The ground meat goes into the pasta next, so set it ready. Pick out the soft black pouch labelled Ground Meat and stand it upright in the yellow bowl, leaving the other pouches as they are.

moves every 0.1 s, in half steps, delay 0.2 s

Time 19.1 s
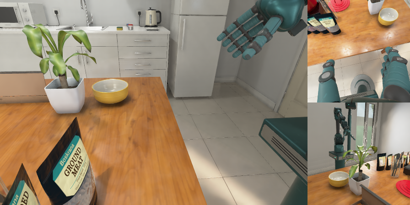C528 R554522357435576503512506599126t500424645i535574647m512574647r488574647l465574647

hold
R487502499502492501500t500503500i500496500m500496500r500496500l500496500
R466504497507480502500t500507500i500493500m500493500r500493500l500493500
R436510493509466504500t500510500i500491500m500491500r500491500l500491500
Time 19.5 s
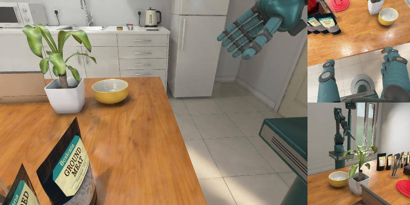C528 R554522357435576503511506599126t500424645i535573647m512573647r488573647l465573647

R414512489514452506500t500510499i500490499m500490499r500490499l500490499
R400514485517444508500t500509499i500490499m500490499r500490499l500490499
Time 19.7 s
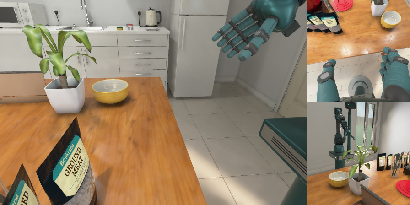C528 R550523357434575500503503600121t500429645i535568647m512568647r488568647l465568647

R395514482517442508500t500507500i500490500m500490500r500490500l500490500
R389516476519440507500t500507499i500490500m500490500r500490500l500490500
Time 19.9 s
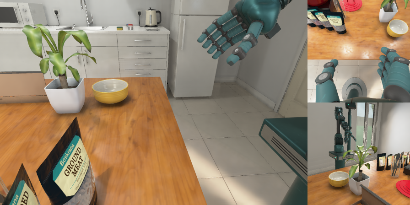C528 R541524355433574492485498599108t500435645i535561647m512561647r488561647l465561647

R387514470519440509500t500507499i500489500m500489500r500489500l500489500
R387514462519440509500t500508499i500489500m500489500r500489500l500489500
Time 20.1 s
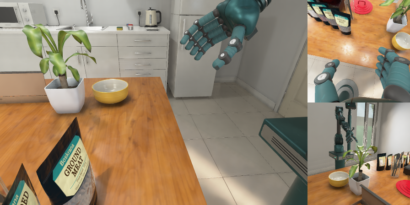C528 R527526352435573480460489591096t500439645i535553647m512553647r488553647l465553647

R390514457517444510500t500508500i500489500m500489500r500489500l500489500
R392516450517446508500t500509500i500489500m500489500r500489500l500489500
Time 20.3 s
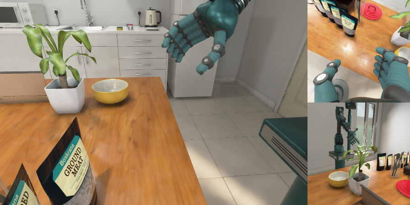C528 R518527350437573474447483583088t500442645i535548646m512548646r488548646l465548646

R395514445517448508500t500510500i500489500m500489500r500489500l500489500
R397514440517452508500t500511500i500495500m500495500r500495500l500495500
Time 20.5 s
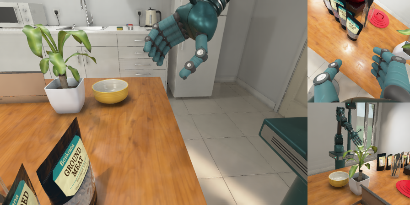C528 R505529344442574465429476566075t500447645i535540646m512540646r488540646l465540646

R400512435517454508500t500511500i500495500m500495500r500495500l500495500
R403514430517456508500t500511500
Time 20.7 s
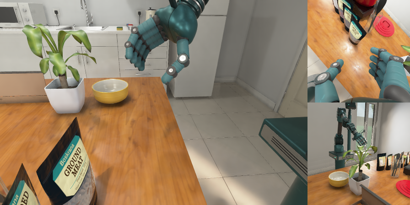C528 R497530339446575461421472555067t500451645i535535647m512535647r488535647l465535647

R406514425517460508500t500511500
R410512420515462508500t500503500i500498500m500498500r500498500l500498500
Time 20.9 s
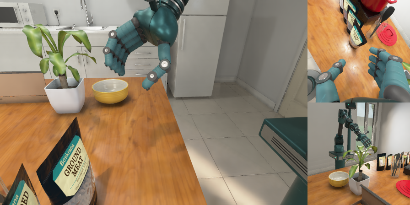C528 R487531333451576458414467539059t500456645i535534647m512534647r488534647l465534647

R417510420515466508500t500509498i500495499m500495499r500495499l500495499
R428510429512470507500t500502500i500499500m500499500r500499500l500499500
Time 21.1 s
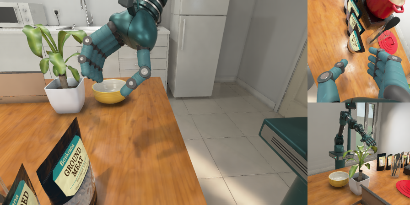C528 R475533323457578455410462521052t500462645i535532647m512532647r488532647l465532647

R443508439510478505500t500503499
R465504464506486505500t500501500i500502500m500502500r500502500l500502500
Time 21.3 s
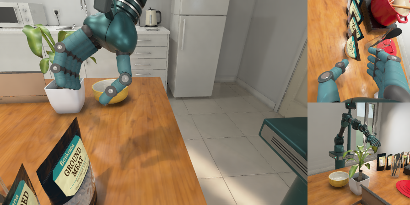C528 R469534317459579455409460512048t500464644i535530646m512530646r488530646l465530646

R484502482i500502500m500502500r500502500l500502500
hold
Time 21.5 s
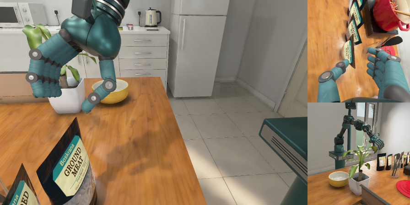C528 R463535311462580454409458503048t500465644i535531646m512531646r488531646l465531646

hold
R499502498
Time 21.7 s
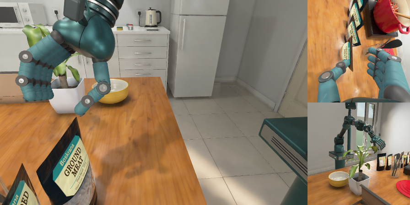C528 R463535311462580454409458502048t500465644i535532646m512532646r488532646l465532646

R499524490t500503500i500496500m500496500r500496500l500496500
R498548478t500505500
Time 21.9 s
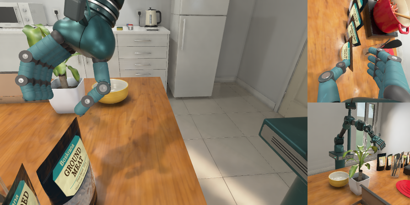C528 R463535311461580454409458502048t500465644i535532646m512532646r488532646l465532646

R499566473500498500500i500496500m500496500r500496500l500496500
R499568475t500504500i500496500m500496500r500496500l500496500
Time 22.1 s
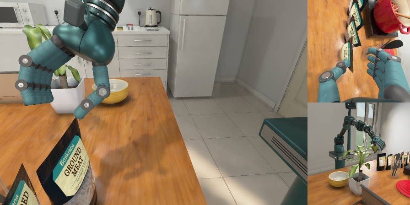C528 R463538309461580454409458502046t500466644i535530646m512530646r488530646l465530646

R499566484t500504500i500496500m500496500r500496500l500496500
R498558486t500504500i500496500m500496500r500496500l500496500
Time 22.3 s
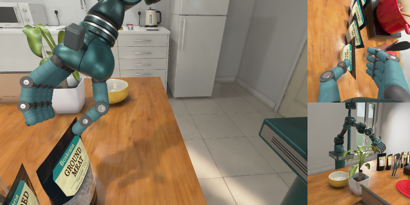C528 R462544306462580454409458502041t500469644i535528646m512528646r488528646l465528646

R498548492t500505500i500496500m500496500r500496500l500496500
R496542495i500496500m500496500r500496500l500496500
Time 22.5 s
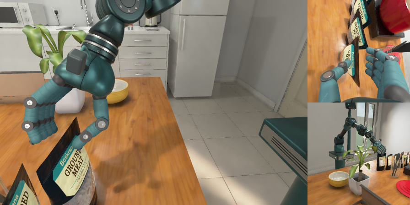C528 R462551305462580453409458502037t500471644i535525646m512525646r488525646l465525646

R499522498t500504500i500496500m500496500r500496500l500496500
Rt500504500i500496500m500496500r500496500l500496500
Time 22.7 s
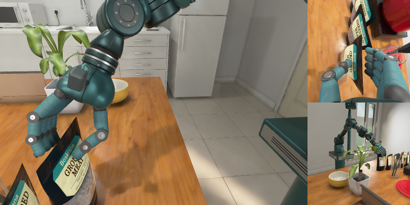C528 R462556304462580454409458502032t500473644i535523646m512523646r488523646l465523646

Rt500504500i500496500m500496500r500496500l500496500
Rt500504500i500496500m500496500r500496500l500496500
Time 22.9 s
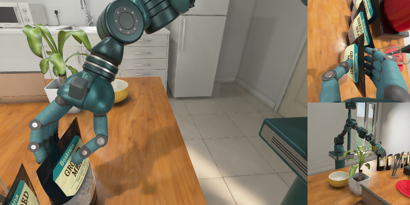C528 R462558304462580453409458502028t500475644i535521646m512521646r488521646l465521646

Rt500504500i500496500m500496500r500496500l500496500
Rt500504500i500496500m500496500r500496500l500496500
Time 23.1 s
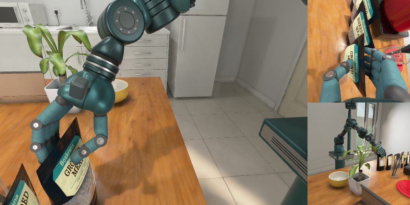C528 R462558304462580454409458502023t500477644i535518646m512518646r488518646l465518646

Rt500504500i500496500m500496500r500496500l500496500
Rt500504500i500496500m500496500r500496500l500496500
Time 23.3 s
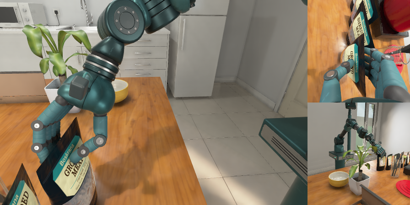C528 R462558304462580454409458502019t500479644i535516646m512516646r488516646l465516646

Rt500504500i500496500m500496500r500496500l500496500
Rt500504500i500496500m500496500r500496500l500496500
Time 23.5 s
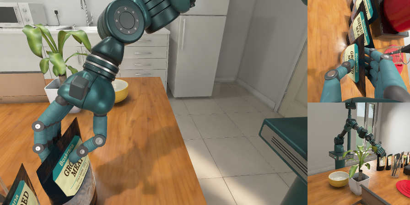C528 R462558304462580454409458502014t500481644i535513646m512513646r488513646l465513646

Rt500504500i500496500m500496500r500496500l500496500
Rt500504500i500496500m500496500r500496500l500496500
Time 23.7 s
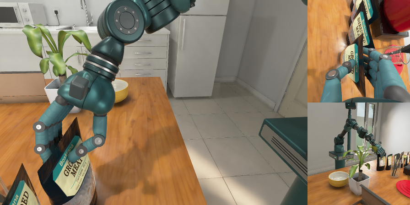C528 R462558304462580454409458502011t500483644i535512646m512512646r488512646l465512646

Rt500504500i500495500m500496500r500496500l500496500
Rt500504500i500495500m500495500r500495500l500495500
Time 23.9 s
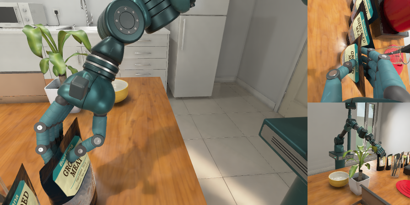C528 R462558304462580454409458502006t500485644i535509646m512509646r488509646l465509646

Rt500504500i500495500m500495500r500495500l500495500
Rt500504500i500495500m500495500r500495500l500495500
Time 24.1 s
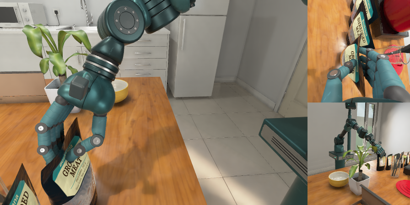C528 R462558304462580454409458502003t500487644i535507647m512507646r488507646l465507646

Rt500504500i500495500m500495500r500495500l500495500
Rt500505500
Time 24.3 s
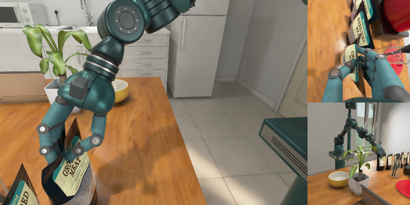C528 R462558304462580454409458502000t500488644i535503647m512504647r488504647l465503647

Rt500503500
Rt500508497i500497499m500495498r500495498l500497499
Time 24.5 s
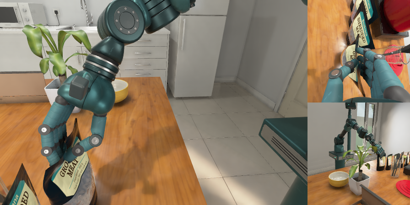C528 R462558304462580454409458502000t500488645i535501647m512503647r488504648l465501647

R500488500t500516492i500494497m500491496r500491496l500494497
R498470501t500523488i500492496m500488495r500488495l500492496
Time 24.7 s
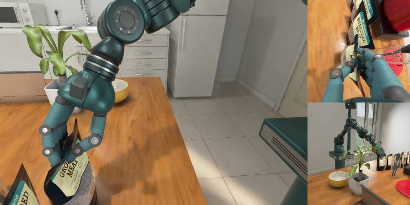C528 R462558304462580454409458502000t500488645i535500647m512503648r488504648l465500647

R499442504
R498418509r500488494
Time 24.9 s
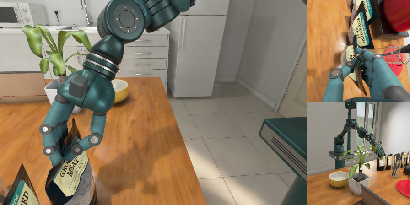C528 R462555304462580454409458502000t500489645i535495644m512503648r488504648l465496644

R498404523m500488494
R496406538
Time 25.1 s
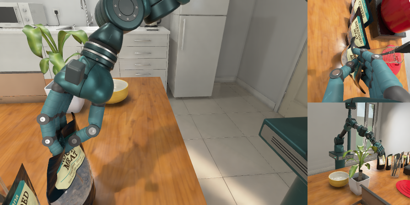C528 R462550304462580454409458502000t500490645i535493643m512504648r488504648l465494644

R496424545
R495444541
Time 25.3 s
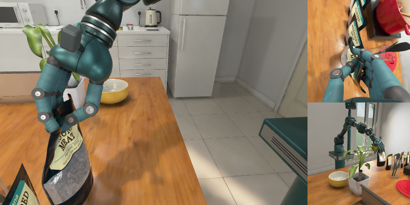C528 R461538308462580454410457502000t500490645i535492643m512504648r488504648l465493643

R497472526
R499488513
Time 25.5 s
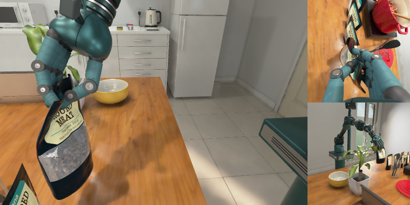C528 R461532312462580454410457502000t500490645i535492643m512504648r488504648l465493643

hold
hold
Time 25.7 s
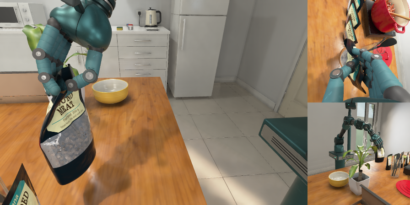C528 R461531314462580454410457502000t500491645i535492643m512504648r488504648l465493643

hold
hold
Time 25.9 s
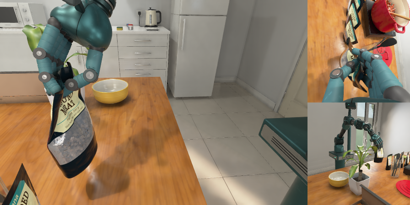C528 R461531314462580454409458502000t500491645i535492643m512504648r488504648l465492643

hold
hold
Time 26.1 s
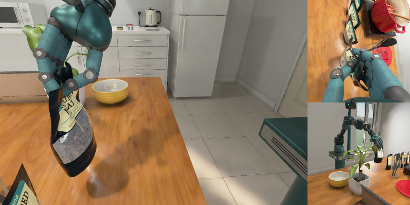C528 R461531314462580454409457502000t500491645i535492643m512504648r488504648l465492643

hold
hold
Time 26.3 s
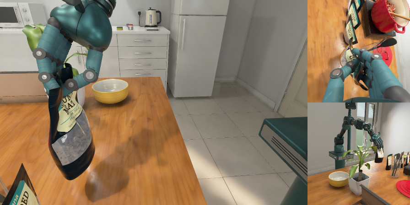C528 R461531314462580454409457502000t500491645i535492643m512504648r488504648l465492643

hold
hold
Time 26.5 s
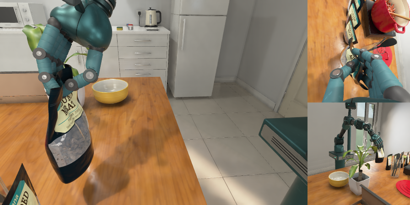C528 R461531314462580454409458502000t500491645i535492643m512504648r488505648l465492643

hold
hold
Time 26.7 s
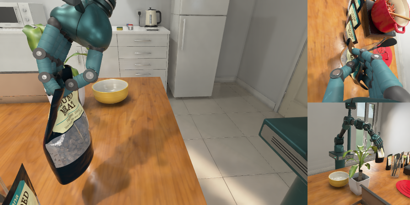C528 R461531314462580454409458502000t500491644i535492643m512504648r488505648l465492643

hold
hold
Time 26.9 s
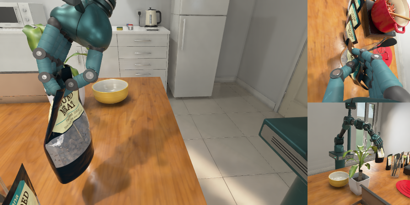C528 R461531314462580454409458502000t500491644i535492643m512504648r488505648l465492643

hold
hold
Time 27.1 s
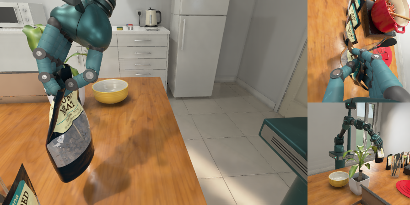C528 R461531314462580454409458502000t500491644i535492643m512505648r488505648l465492643

hold
hold
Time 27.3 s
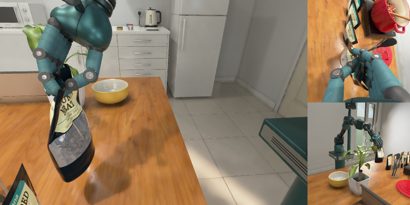C528 R461531314462580454409458502000t500492644i535492643m512505648r488505648l465492643

hold
hold
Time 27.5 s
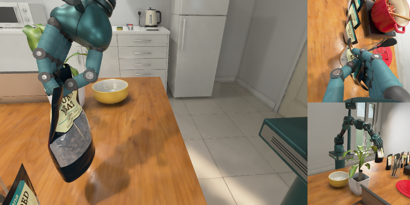C528 R461531314462580454409458502000t500492644i535492643m512505648r488505648l465492643

hold
hold
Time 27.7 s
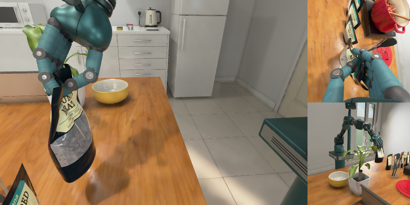C528 R461531314462580454409458502000t500492644i535492643m512505648r488505648l465492643

hold
hold
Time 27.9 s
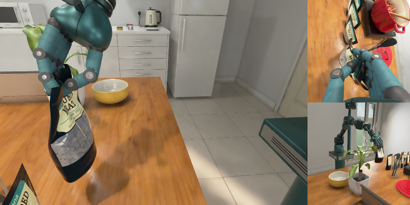C528 R461531314462580454410457502000t500492644i535492643m512505648r488505648l465492643

hold
hold
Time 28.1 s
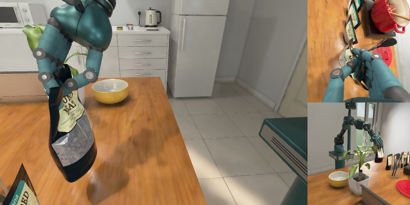C528 R461531314462580454409457502000t500492644i535492643m512505648r488505648l465492643

hold
hold
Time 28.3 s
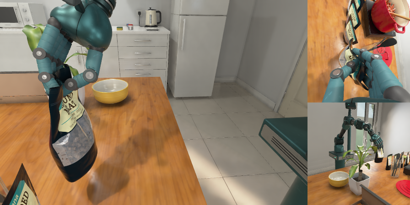C528 R461531314462580454409458502000t500492644i535492643m512505649r488505648l465493643

hold
hold
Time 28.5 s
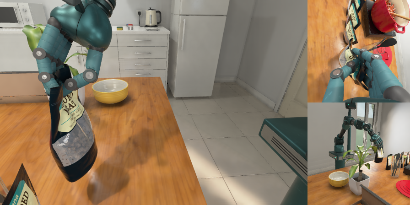C528 R461531314462580454409458502000t500492644i535492643m512505649r488505648l465492643

hold
hold
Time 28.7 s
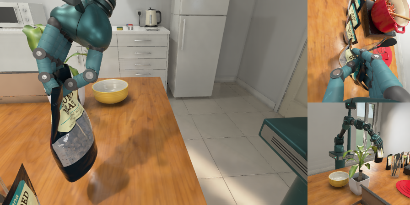C528 R461531314462580454409458502000t500492644i535492643m512505649r488505648l465493643

hold
hold
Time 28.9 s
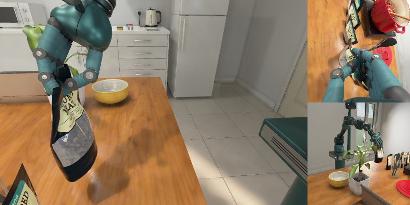C528 R461531314462580454409458502000t500492644i535492643m512505649r488505648l465493643

hold
hold
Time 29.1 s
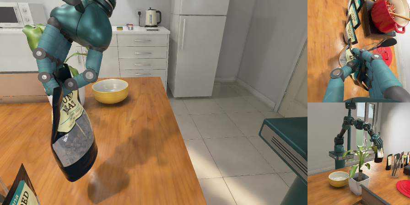C528 R461531314462580454409458502000t500492644i535492643m512505649r488505648l465493643

hold
hold
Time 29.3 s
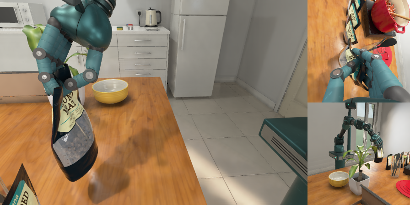C528 R461531314462580454409458502000t500492644i535492643m512505649r488505648l465493643

hold
hold
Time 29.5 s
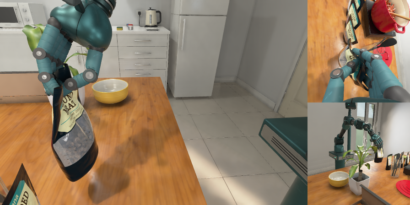C528 R461531314462580454409458502000t500492644i535492643m512505649r488505648l465493643

hold
hold
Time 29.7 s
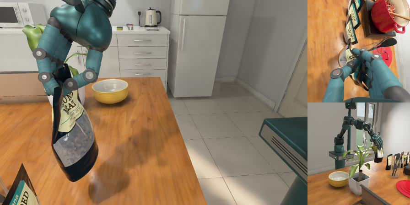C528 R461531314462580454409457502000t500493644i535492643m512505649r488505648l465492643

hold
hold
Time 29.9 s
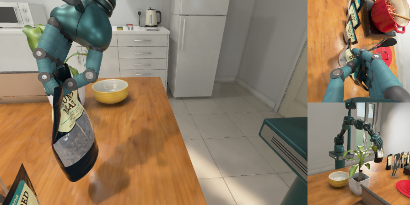C528 R461531314462580454409458502000t500493644i535492643m512505649r488505648l465493643

hold
hold
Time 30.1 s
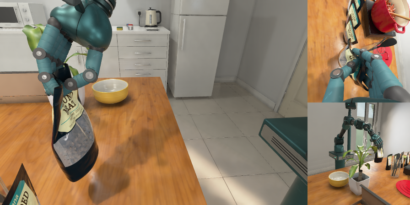C528 R461531314462580454409457502000t500493644i535492643m512505649r488505648l465492643

hold
hold
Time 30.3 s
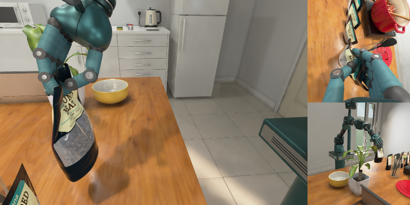C528 R461531314462580454409458502000t500493644i535492643m512505649r488505648l465493643

hold
Rt500518490
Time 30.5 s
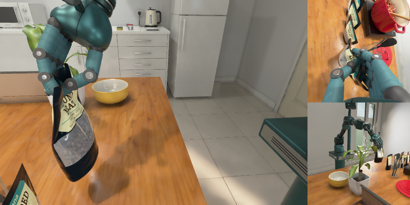C528 R461531314462580454409457502000t500493644i535492643m512505649r488505648l465493643

hold
hold
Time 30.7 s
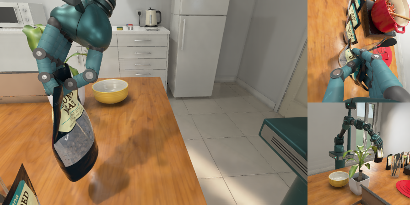C528 R461531314462580454409457502000t500493644i535492643m512505649r488505648l465492643

hold
hold
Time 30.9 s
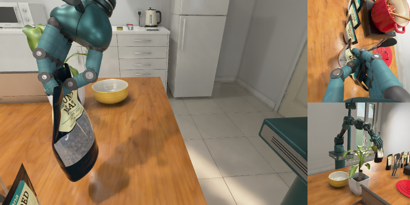C528 R461531314462580454409457502000t500493644i535492643m512505649r488505648l465493643

hold
hold
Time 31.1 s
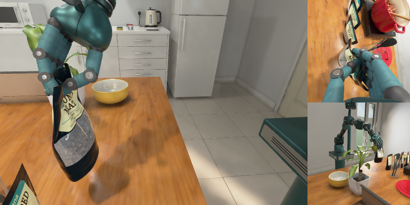C528 R461531314462580454409457502000t500493644i535492643m512505649r488505648l465493643

hold
hold
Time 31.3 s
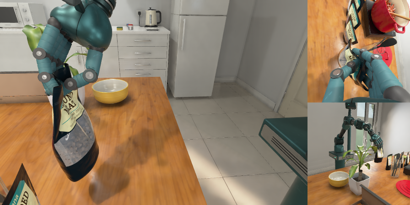C528 R461531314462580454409458502000t500493643i535492643m512505649r488505648l465492643

hold
hold
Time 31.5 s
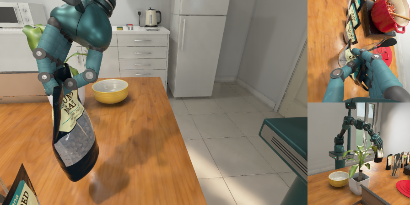C528 R461531314462580454409457502000t500493643i535492643m512505649r488505648l465493643

hold
hold
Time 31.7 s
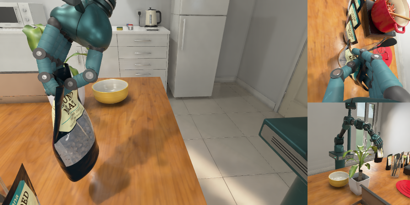C528 R461531314462580454409457502000t500493643i535492643m512505649r488505648l465493643

hold
hold
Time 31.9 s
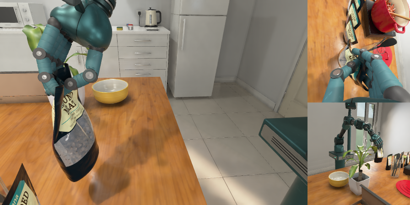C528 R461531314462580454409457502000t500493643i535492643m512505649r488505648l465493643

hold
hold
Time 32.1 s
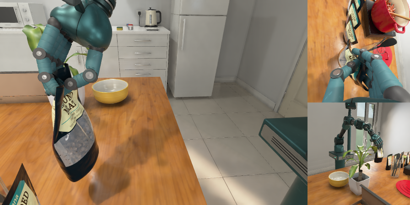C528 R461531314462580454409457502000t500493643i535492643m512505649r488505648l465493643

hold
hold
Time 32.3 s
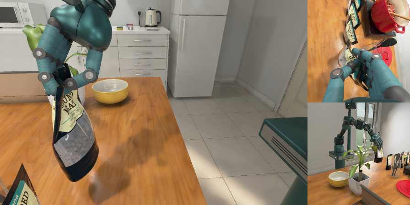C528 R461531314462580454409457502000t500493643i535492643m512505649r488505648l465493643

hold
hold
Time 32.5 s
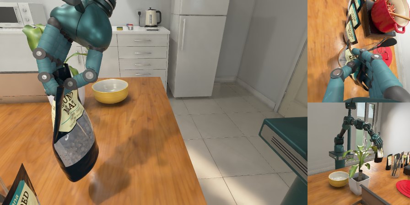C528 R461531314462580454410457502000t500493643i535492643m512505649r488505648l465492643

hold
hold
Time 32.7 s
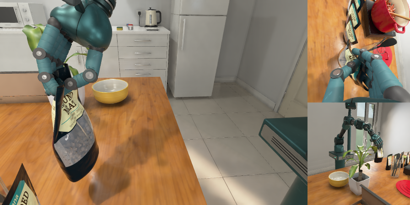C528 R461531314462580454410457502000t500493643i535492643m512505649r488505648l465492643

hold
hold
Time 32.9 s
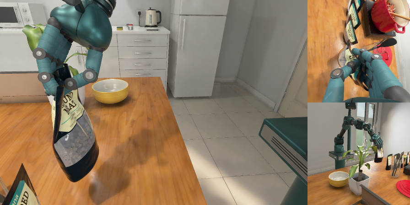C528 R461531314462580454410457502000t500493643i535492643m512505649r488505648l465493643

hold
hold
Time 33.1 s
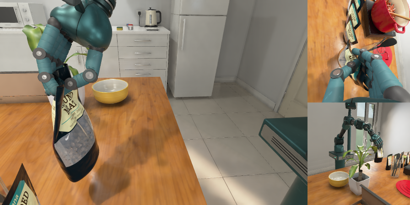C528 R461531314462580454410457502000t500494643i535492643m512505649r488505648l465493643

hold
hold
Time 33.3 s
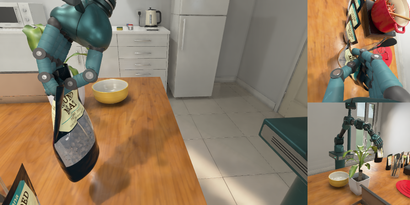C528 R461531314462580454410457502000t500494643i535492643m512505649r488505648l465493643

hold
hold
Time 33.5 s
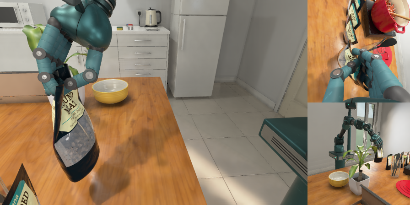C528 R461531314462580454410457502000t500494643i535492643m512505649r488505648l465493643

hold
hold
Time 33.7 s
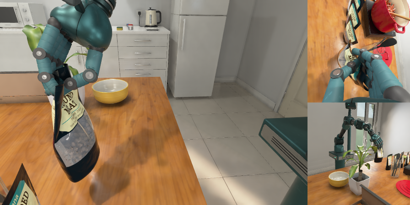C528 R461531314462580454410457502000t500494643i535492643m512505649r488505648l465493643

hold
hold
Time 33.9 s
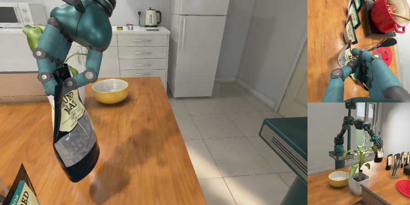C528 R461531314462580454410457502000t500494643i535492643m512506649r488506649l465492643

hold
hold
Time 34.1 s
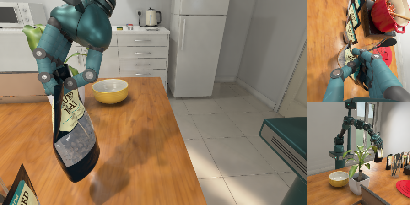C528 R461531314462580454410457502000t500494643i535492643m512506649r488506649l465493643

hold
hold
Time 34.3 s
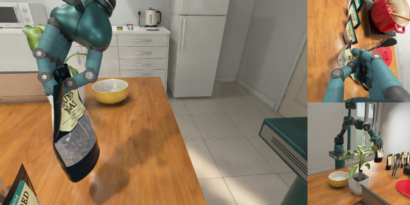C528 R461531314462580454410457502000t500494643i535492643m512506649r488506649l465493643

hold
hold
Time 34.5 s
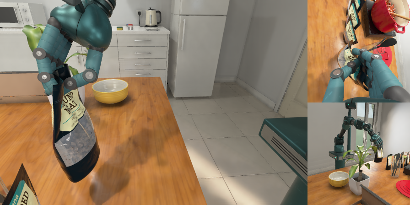C528 R461531314462580454410457502000t500494643i535492643m512506649r488506649l465493643

hold
R503498510499504498500
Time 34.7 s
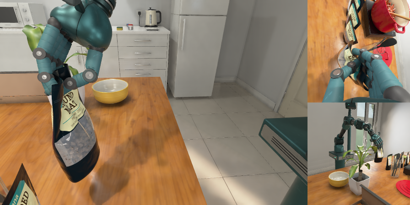C528 R461531314462580454410457502000t500495643i535492643m512506649r488506649l465493643

R505498524499508498500
R510498541500514500500
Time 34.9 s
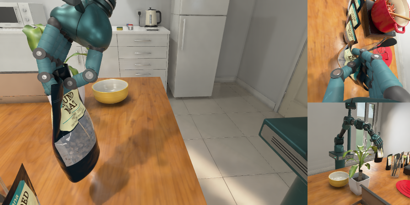C528 R461531314462580454409458502000t500495642i535492643m512506649r488506649l465493643

R514496554501520502500
R518496570501526502500
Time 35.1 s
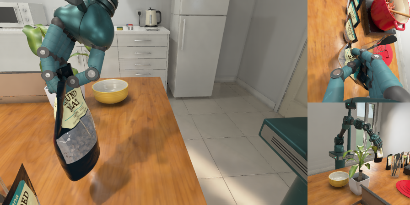C528 R462531317461580455409458505000t500495642i535492643m512506649r488506649l465493643

R520494584502532499500
R521496596502536499500
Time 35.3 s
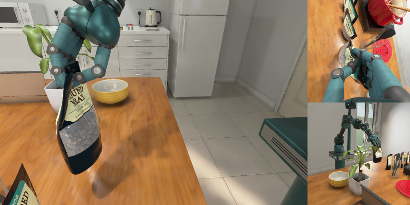C528 R463530323457580458410457512000t500495642i535492643m512506649r488506649l465493643

R523494604502538499500
R526496605502540499500
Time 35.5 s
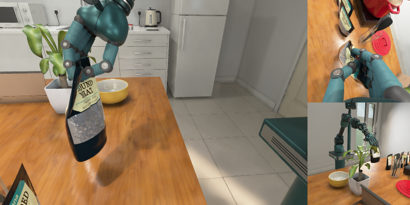C528 R465530332452580463412458522000t500495642i535492643m512506649r488506649l465493643

R526496605502540499500
R526494605502540501500
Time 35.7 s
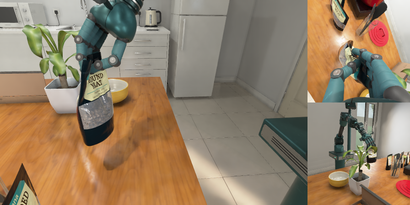C528 R468530343448580470416458534000t500495642i535492643m512506649r488506649l465493643

R525494607502540501500
R523494604502540499500
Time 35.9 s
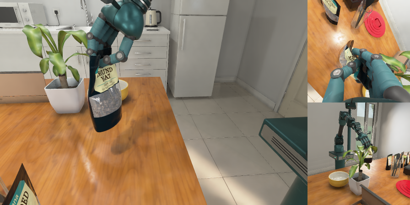C528 R471529356443580480423457548000t500495642i535492643m512506649r488507649l465493643

R522496604502540499500
R517496603502542499500
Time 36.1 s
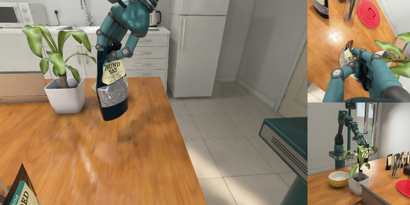C528 R473529364441580486429457555000t500495642i535492643m512507649r488507649l465493643

R511496603502542499500
R503498599500540500500
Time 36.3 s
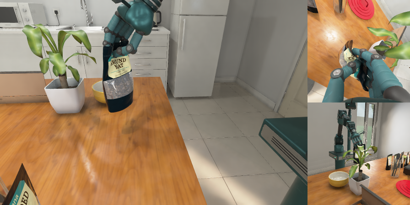C528 R475529378440580497440457567000t500496642i535492643m512507649r488507649l465493643

R497502597501540502500
R487502593502540501500
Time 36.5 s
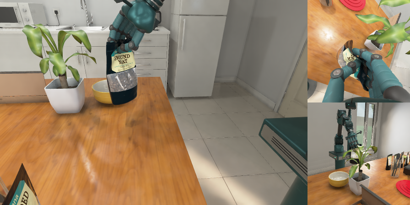C528 R476528386440580504447457573000t500496642i535492643m512507649r488507649l465493643

R481502593502540499500
R472506591502540499500
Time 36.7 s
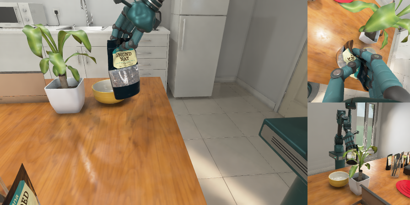C528 R476529396440579512458456580000t500496642i535492643m512507649r488507649l465493643

R466506591502542501500
R455508584502540501500
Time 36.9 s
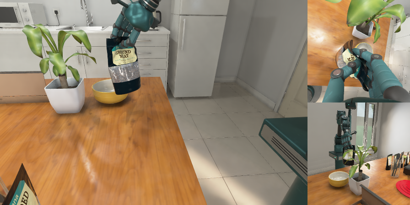C528 R474529405443580520469456585000t500496642i535492643m512507649r488507649l465493643

R450508581502540501500
R447510576502536501500
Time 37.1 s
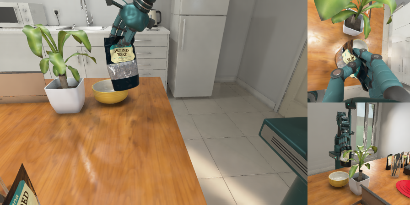C528 R469530417447579531485456588000t500496642i535492643m512507649r488507649l465493643

R447508567502534501500
R450508556502528501500
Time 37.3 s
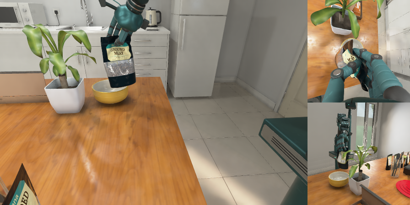C528 R464531425452579537496456589000t500496642i535492643m512507649r488507649l465493643

R456508542501524502500
R469504530501516502500
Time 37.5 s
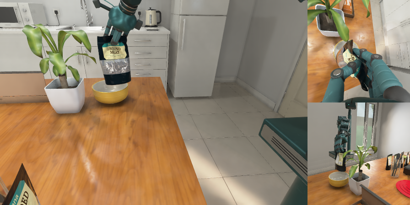C528 R460532430455579542504455589000t500496641i535492643m512507649r488507649l465493643

R480502518502512499500
R490500509
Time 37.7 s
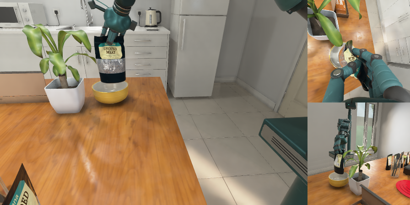C528 R456533434458579545511456589000t500496641i535492643m512507649r488507649l465493643

hold
hold
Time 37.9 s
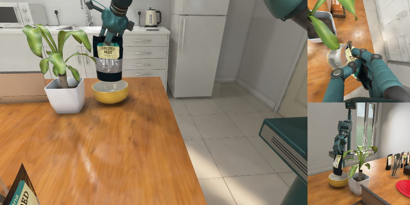C528 R454533436460579546514455588000t500496641i535492643m512507649r488507649l465493643

hold
hold
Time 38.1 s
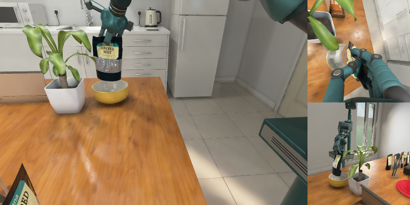C528 R454533436460579547514455588000t500497641i535492643m512507649r488507649l465493643

hold
hold
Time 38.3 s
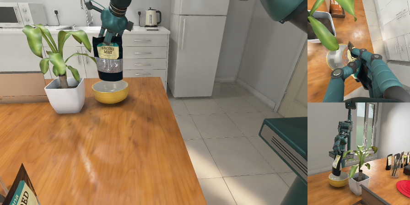C528 R454533436460579547514455588000t500497641i535492643m512507650r488507649l465493643

hold
hold
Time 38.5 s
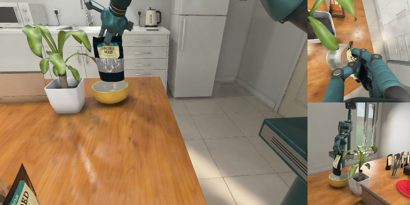C528 R454533436460579547514455588000t500497641i535492643m512507650r488507649l465493643

hold
hold
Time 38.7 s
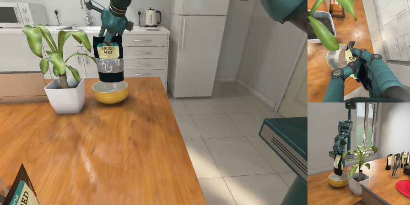C528 R454533436460579547514455588000t500497641i535492643m512507650r488508649l465493643

R500500500498500501500
hold
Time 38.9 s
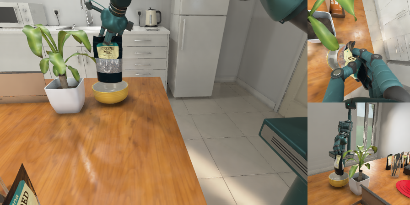C528 R454533436460579547514455588000t500497641i535492643m512507650r488508649l465493643

Rt500513493
hold
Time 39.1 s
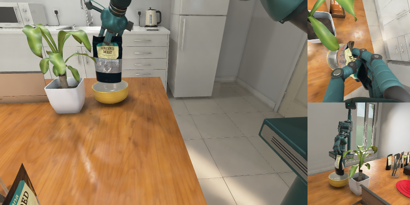C528 R454533436460579546514455588000t500497641i535492643m512507650r488508649l465493643

hold
hold
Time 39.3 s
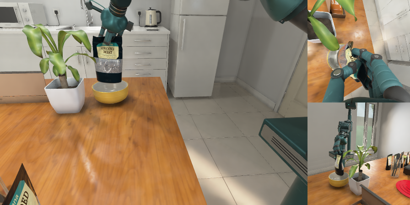C528 R454533436460579546514455588000t500497641i535492643m512507650r488508649l465493643

hold
hold
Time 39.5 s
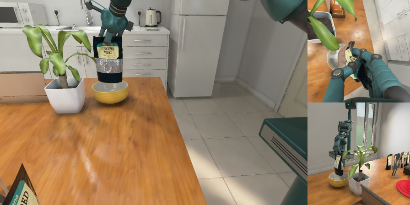C528 R454533436460579546514455588000t500497641i535492643m512507650r488508649l465492643

hold
hold
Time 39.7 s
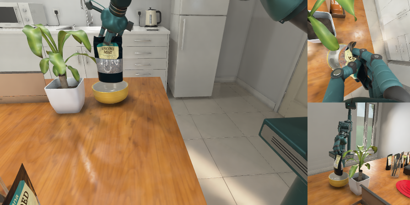C528 R454533436460579546514455588000t500497641i535492643m512507650r488508649l465493643

hold
hold
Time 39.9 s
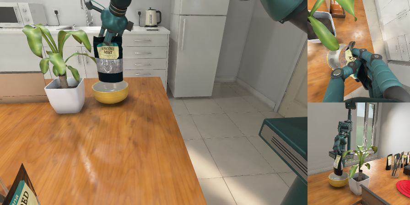C528 R454533436460579546514455588000t500497641i535492643m512507650r488508649l465493643

hold
hold
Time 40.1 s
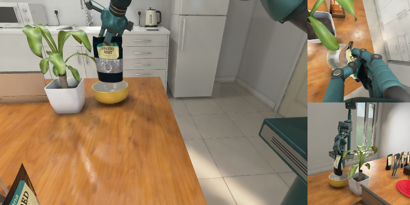C528 R454533436460579546514455588000t500497641i535492643m512507650r488508649l465493643

hold
hold
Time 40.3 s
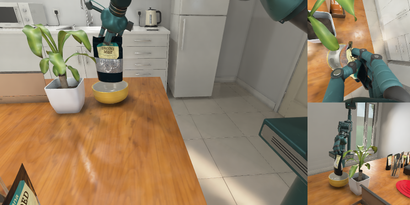C528 R454533436460579546514455588000t500497641i535492643m512507650r488508649l465493643

hold
hold
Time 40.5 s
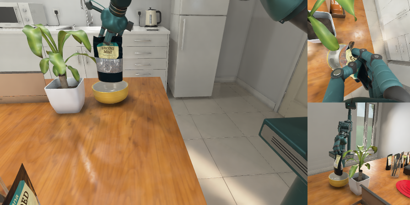C528 R454533436460579546514455588000t500497641i535492643m512508650r488508650l465493643

hold
hold
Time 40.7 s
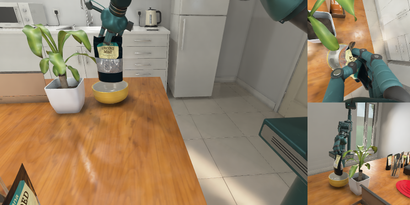C528 R454533436460579546514455588000t500498641i535492643m512508650r488508650l465493643

hold
hold
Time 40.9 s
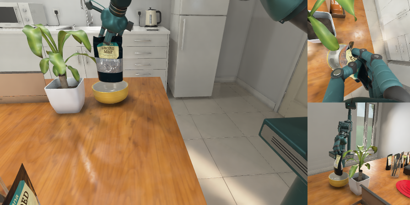C528 R454533436460579546514455588000t500498641i535492643m512508650r488508650l465493643

hold
hold
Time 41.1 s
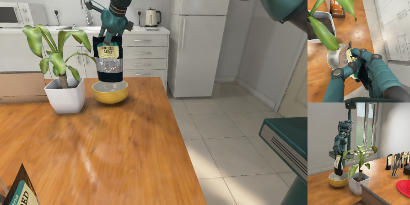C528 R454533436460579546514455588000t500498640i535492643m512508650r488508650l465493643

hold
hold
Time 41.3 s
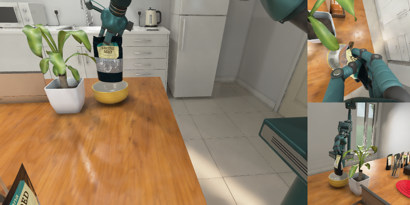C528 R454533436460579546514455588000t500498640i535492643m512508650r488508650l465493643

hold
hold
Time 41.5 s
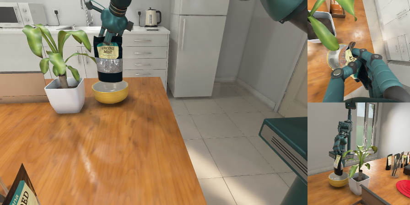C528 R454533436460579546514455588000t500498640i535492643m512508650r488508650l465493643

hold
hold
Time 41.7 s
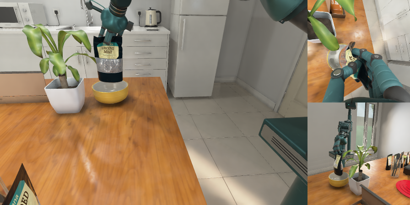C528 R454533436460579546514455588000t500498640i535492643m512508650r488508650l465493643

hold
hold
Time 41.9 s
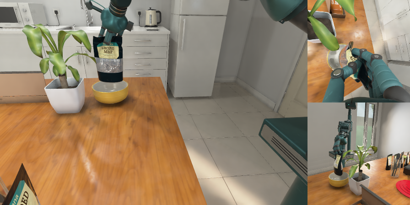C528 R454533436460579546514455588000t500498640i535492643m512508650r488508650l465493643

R501518498
R500540494
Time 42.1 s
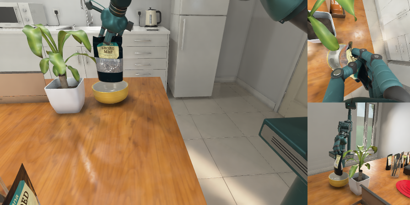C528 R454533436460579546514455588000t500498640i535492643m512508650r488508650l465493643

R500564492
R499572490
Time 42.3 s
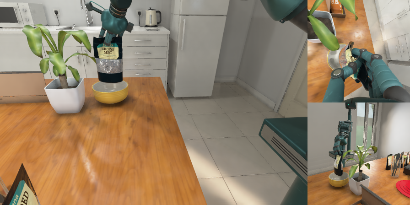C528 R454535436460579546514455588000t500498640i535492643m512508650r488508650l465492643

R500566492
R500558494
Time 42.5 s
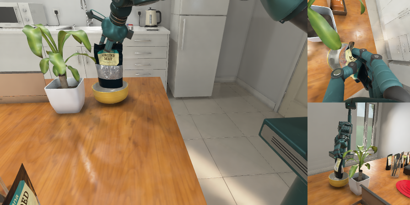C528 R454544435460579546514455588000t500498640i535492643m512508650r488508650l465493643

R501546496
R499538498
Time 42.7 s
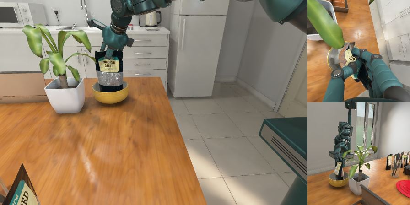C528 R454549434460579546514455588000t500498640i535492643m512508650r488508650l465493643

R500522500
hold
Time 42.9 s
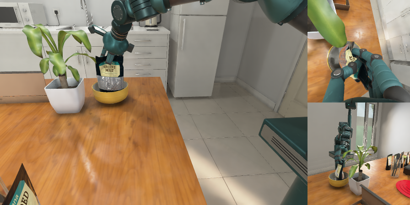C528 R454553434460579546514455588000t500498640i535492643m512508650r488508650l465493643

hold
hold
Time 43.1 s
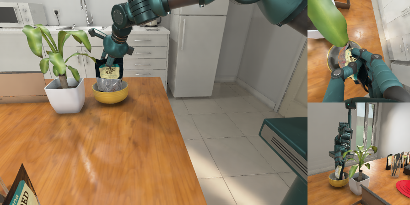C528 R454555434460579546514455588000t500498640i535492643m512508650r488508650l465492643

hold
R500500500t500510495i500501500m500484493r500484493l500501500
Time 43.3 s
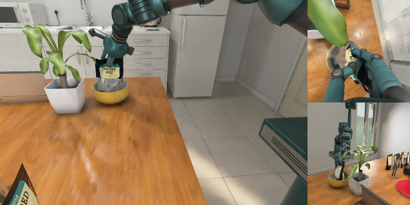C528 R454555434460579546514455588000t500499640i535492643m512508650r488508650l465492643

Rt500501499i500510502m500493495r500493495l500509502
Rt500486503i500519503m500509498r500506496l500519503
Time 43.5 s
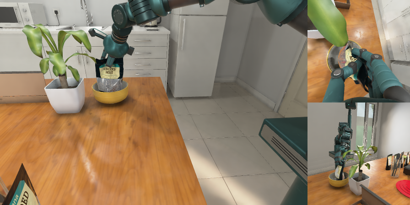C528 R454555434460579546514455588000t500499640i535492643m512508650r488508650l465492643

Rt500478505i500522503m500513497r500511498l500523503
Rt500476505m500514498r500512498
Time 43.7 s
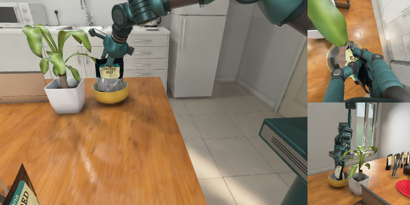C528 R454555434460579546514455588000t500497640i535500644m512509648r488509648l465500644

Rt500484503i500514501m500509499r500510500l500514501
Rt500492501i500509501m500504500
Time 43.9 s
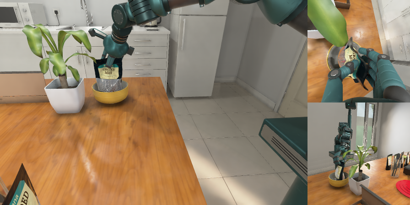C528 R454555434460579546514455588010t500487643i535511646m512516647r488515647l465511646

hold
hold
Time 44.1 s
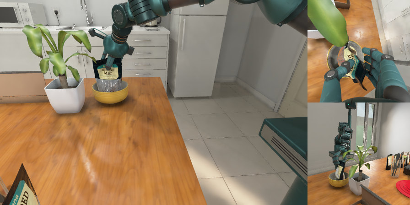C528 R454555434460579546514455588025t500478644i535518646m512522646r488520646l465519646

hold
R501494498t500498500i500503500m500502500r500502500l500502500
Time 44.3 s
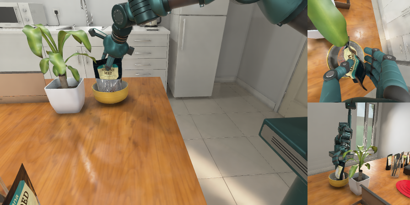C528 R454555434460579546514455588028t500476644i535521647m512522647r488522647l465522646

R505472494t500494500i500506500m500505500r500505500l500506500
R509446489t500491500i500509500m500508500r500508500l500509500
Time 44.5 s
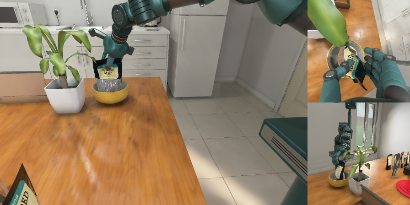C528 R454555434460579546514455588029t500476645i535522647m512523647r488522647l465522646

R520422476t500489500i500511500m500510500r500511500l500511500
R533412461t500488500i500511500m500511500r500511500l500511500
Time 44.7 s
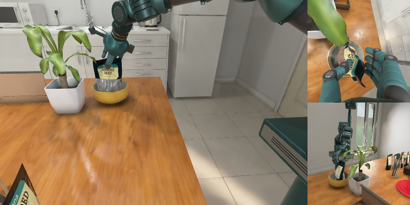C528 R455552433460579546514455588034t500474645i535525647m512525647r488525647l465525646

R546414449t500487500i500511500m500512500r500512500l500511500
R548430449t500486500i500511500m500512500r500512500l500511500
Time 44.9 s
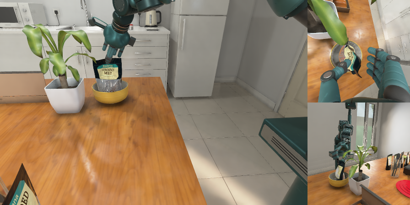C528 R458541429459579546514455588049t500467645i535533647m512533647r488533647l465533646

R539448455t500487500i500511500m500511500r500511500l500511500
R527468471
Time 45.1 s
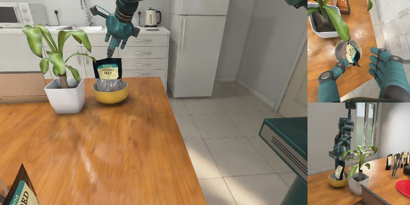C528 R462535425459579546514455588059t500462645i535538647m512538647r488538647l465538647

R515484487
hold
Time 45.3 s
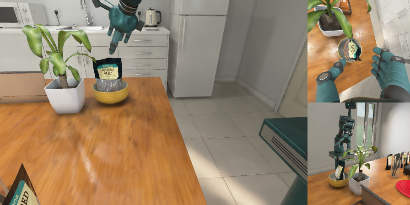C528 R465530421459579546514455588072t500455645i535545647m512545647r488545647l465545647

hold
hold
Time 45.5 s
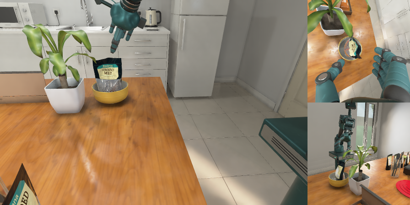C528 R467529420459579546514455588077t500452645i535547647m512547647r488547647l465547647

hold
hold
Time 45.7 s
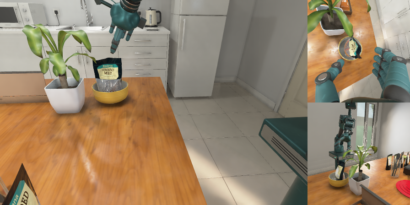C528 R467529420460579546514455588078t500451645i535547647m512547647r488547647l465547646

hold
hold
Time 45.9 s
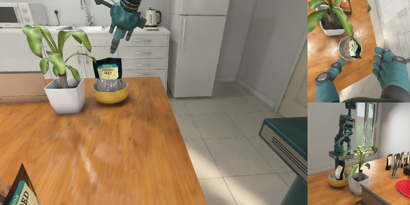C528 R467529420460579546514455588078t500451645i535547647m512547647r488547647l465547646

hold
hold
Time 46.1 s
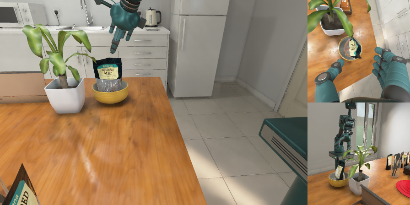C528 R467529420460579546514455588078t500451645i535547647m512547647r488547647l465547646

hold
hold
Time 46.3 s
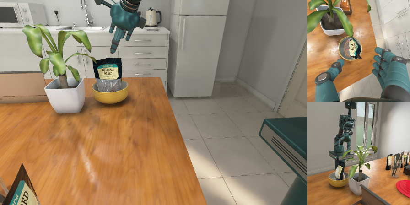C528 R467529420460579546514455588078t500451645i535547647m512547647r488547647l465547646

hold
hold
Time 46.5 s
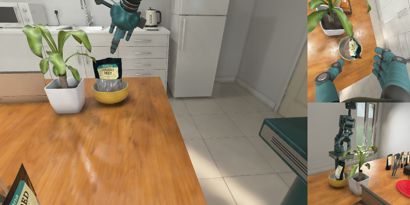C528 R467529420460579546514455588078t500451645i535547647m512547647r488547647l465547646

hold
hold
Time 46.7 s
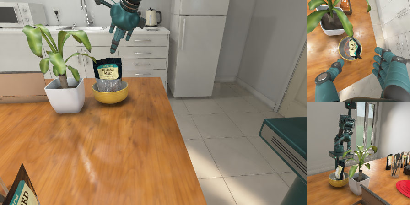C528 R467529420460579546514455588078t500451645i535547647m512547647r488547647l465547646

hold
hold
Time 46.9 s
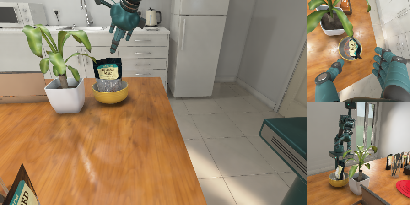C528 R467529420460579546514455588078t500451645i535547647m512547647r488547647l465547646

done
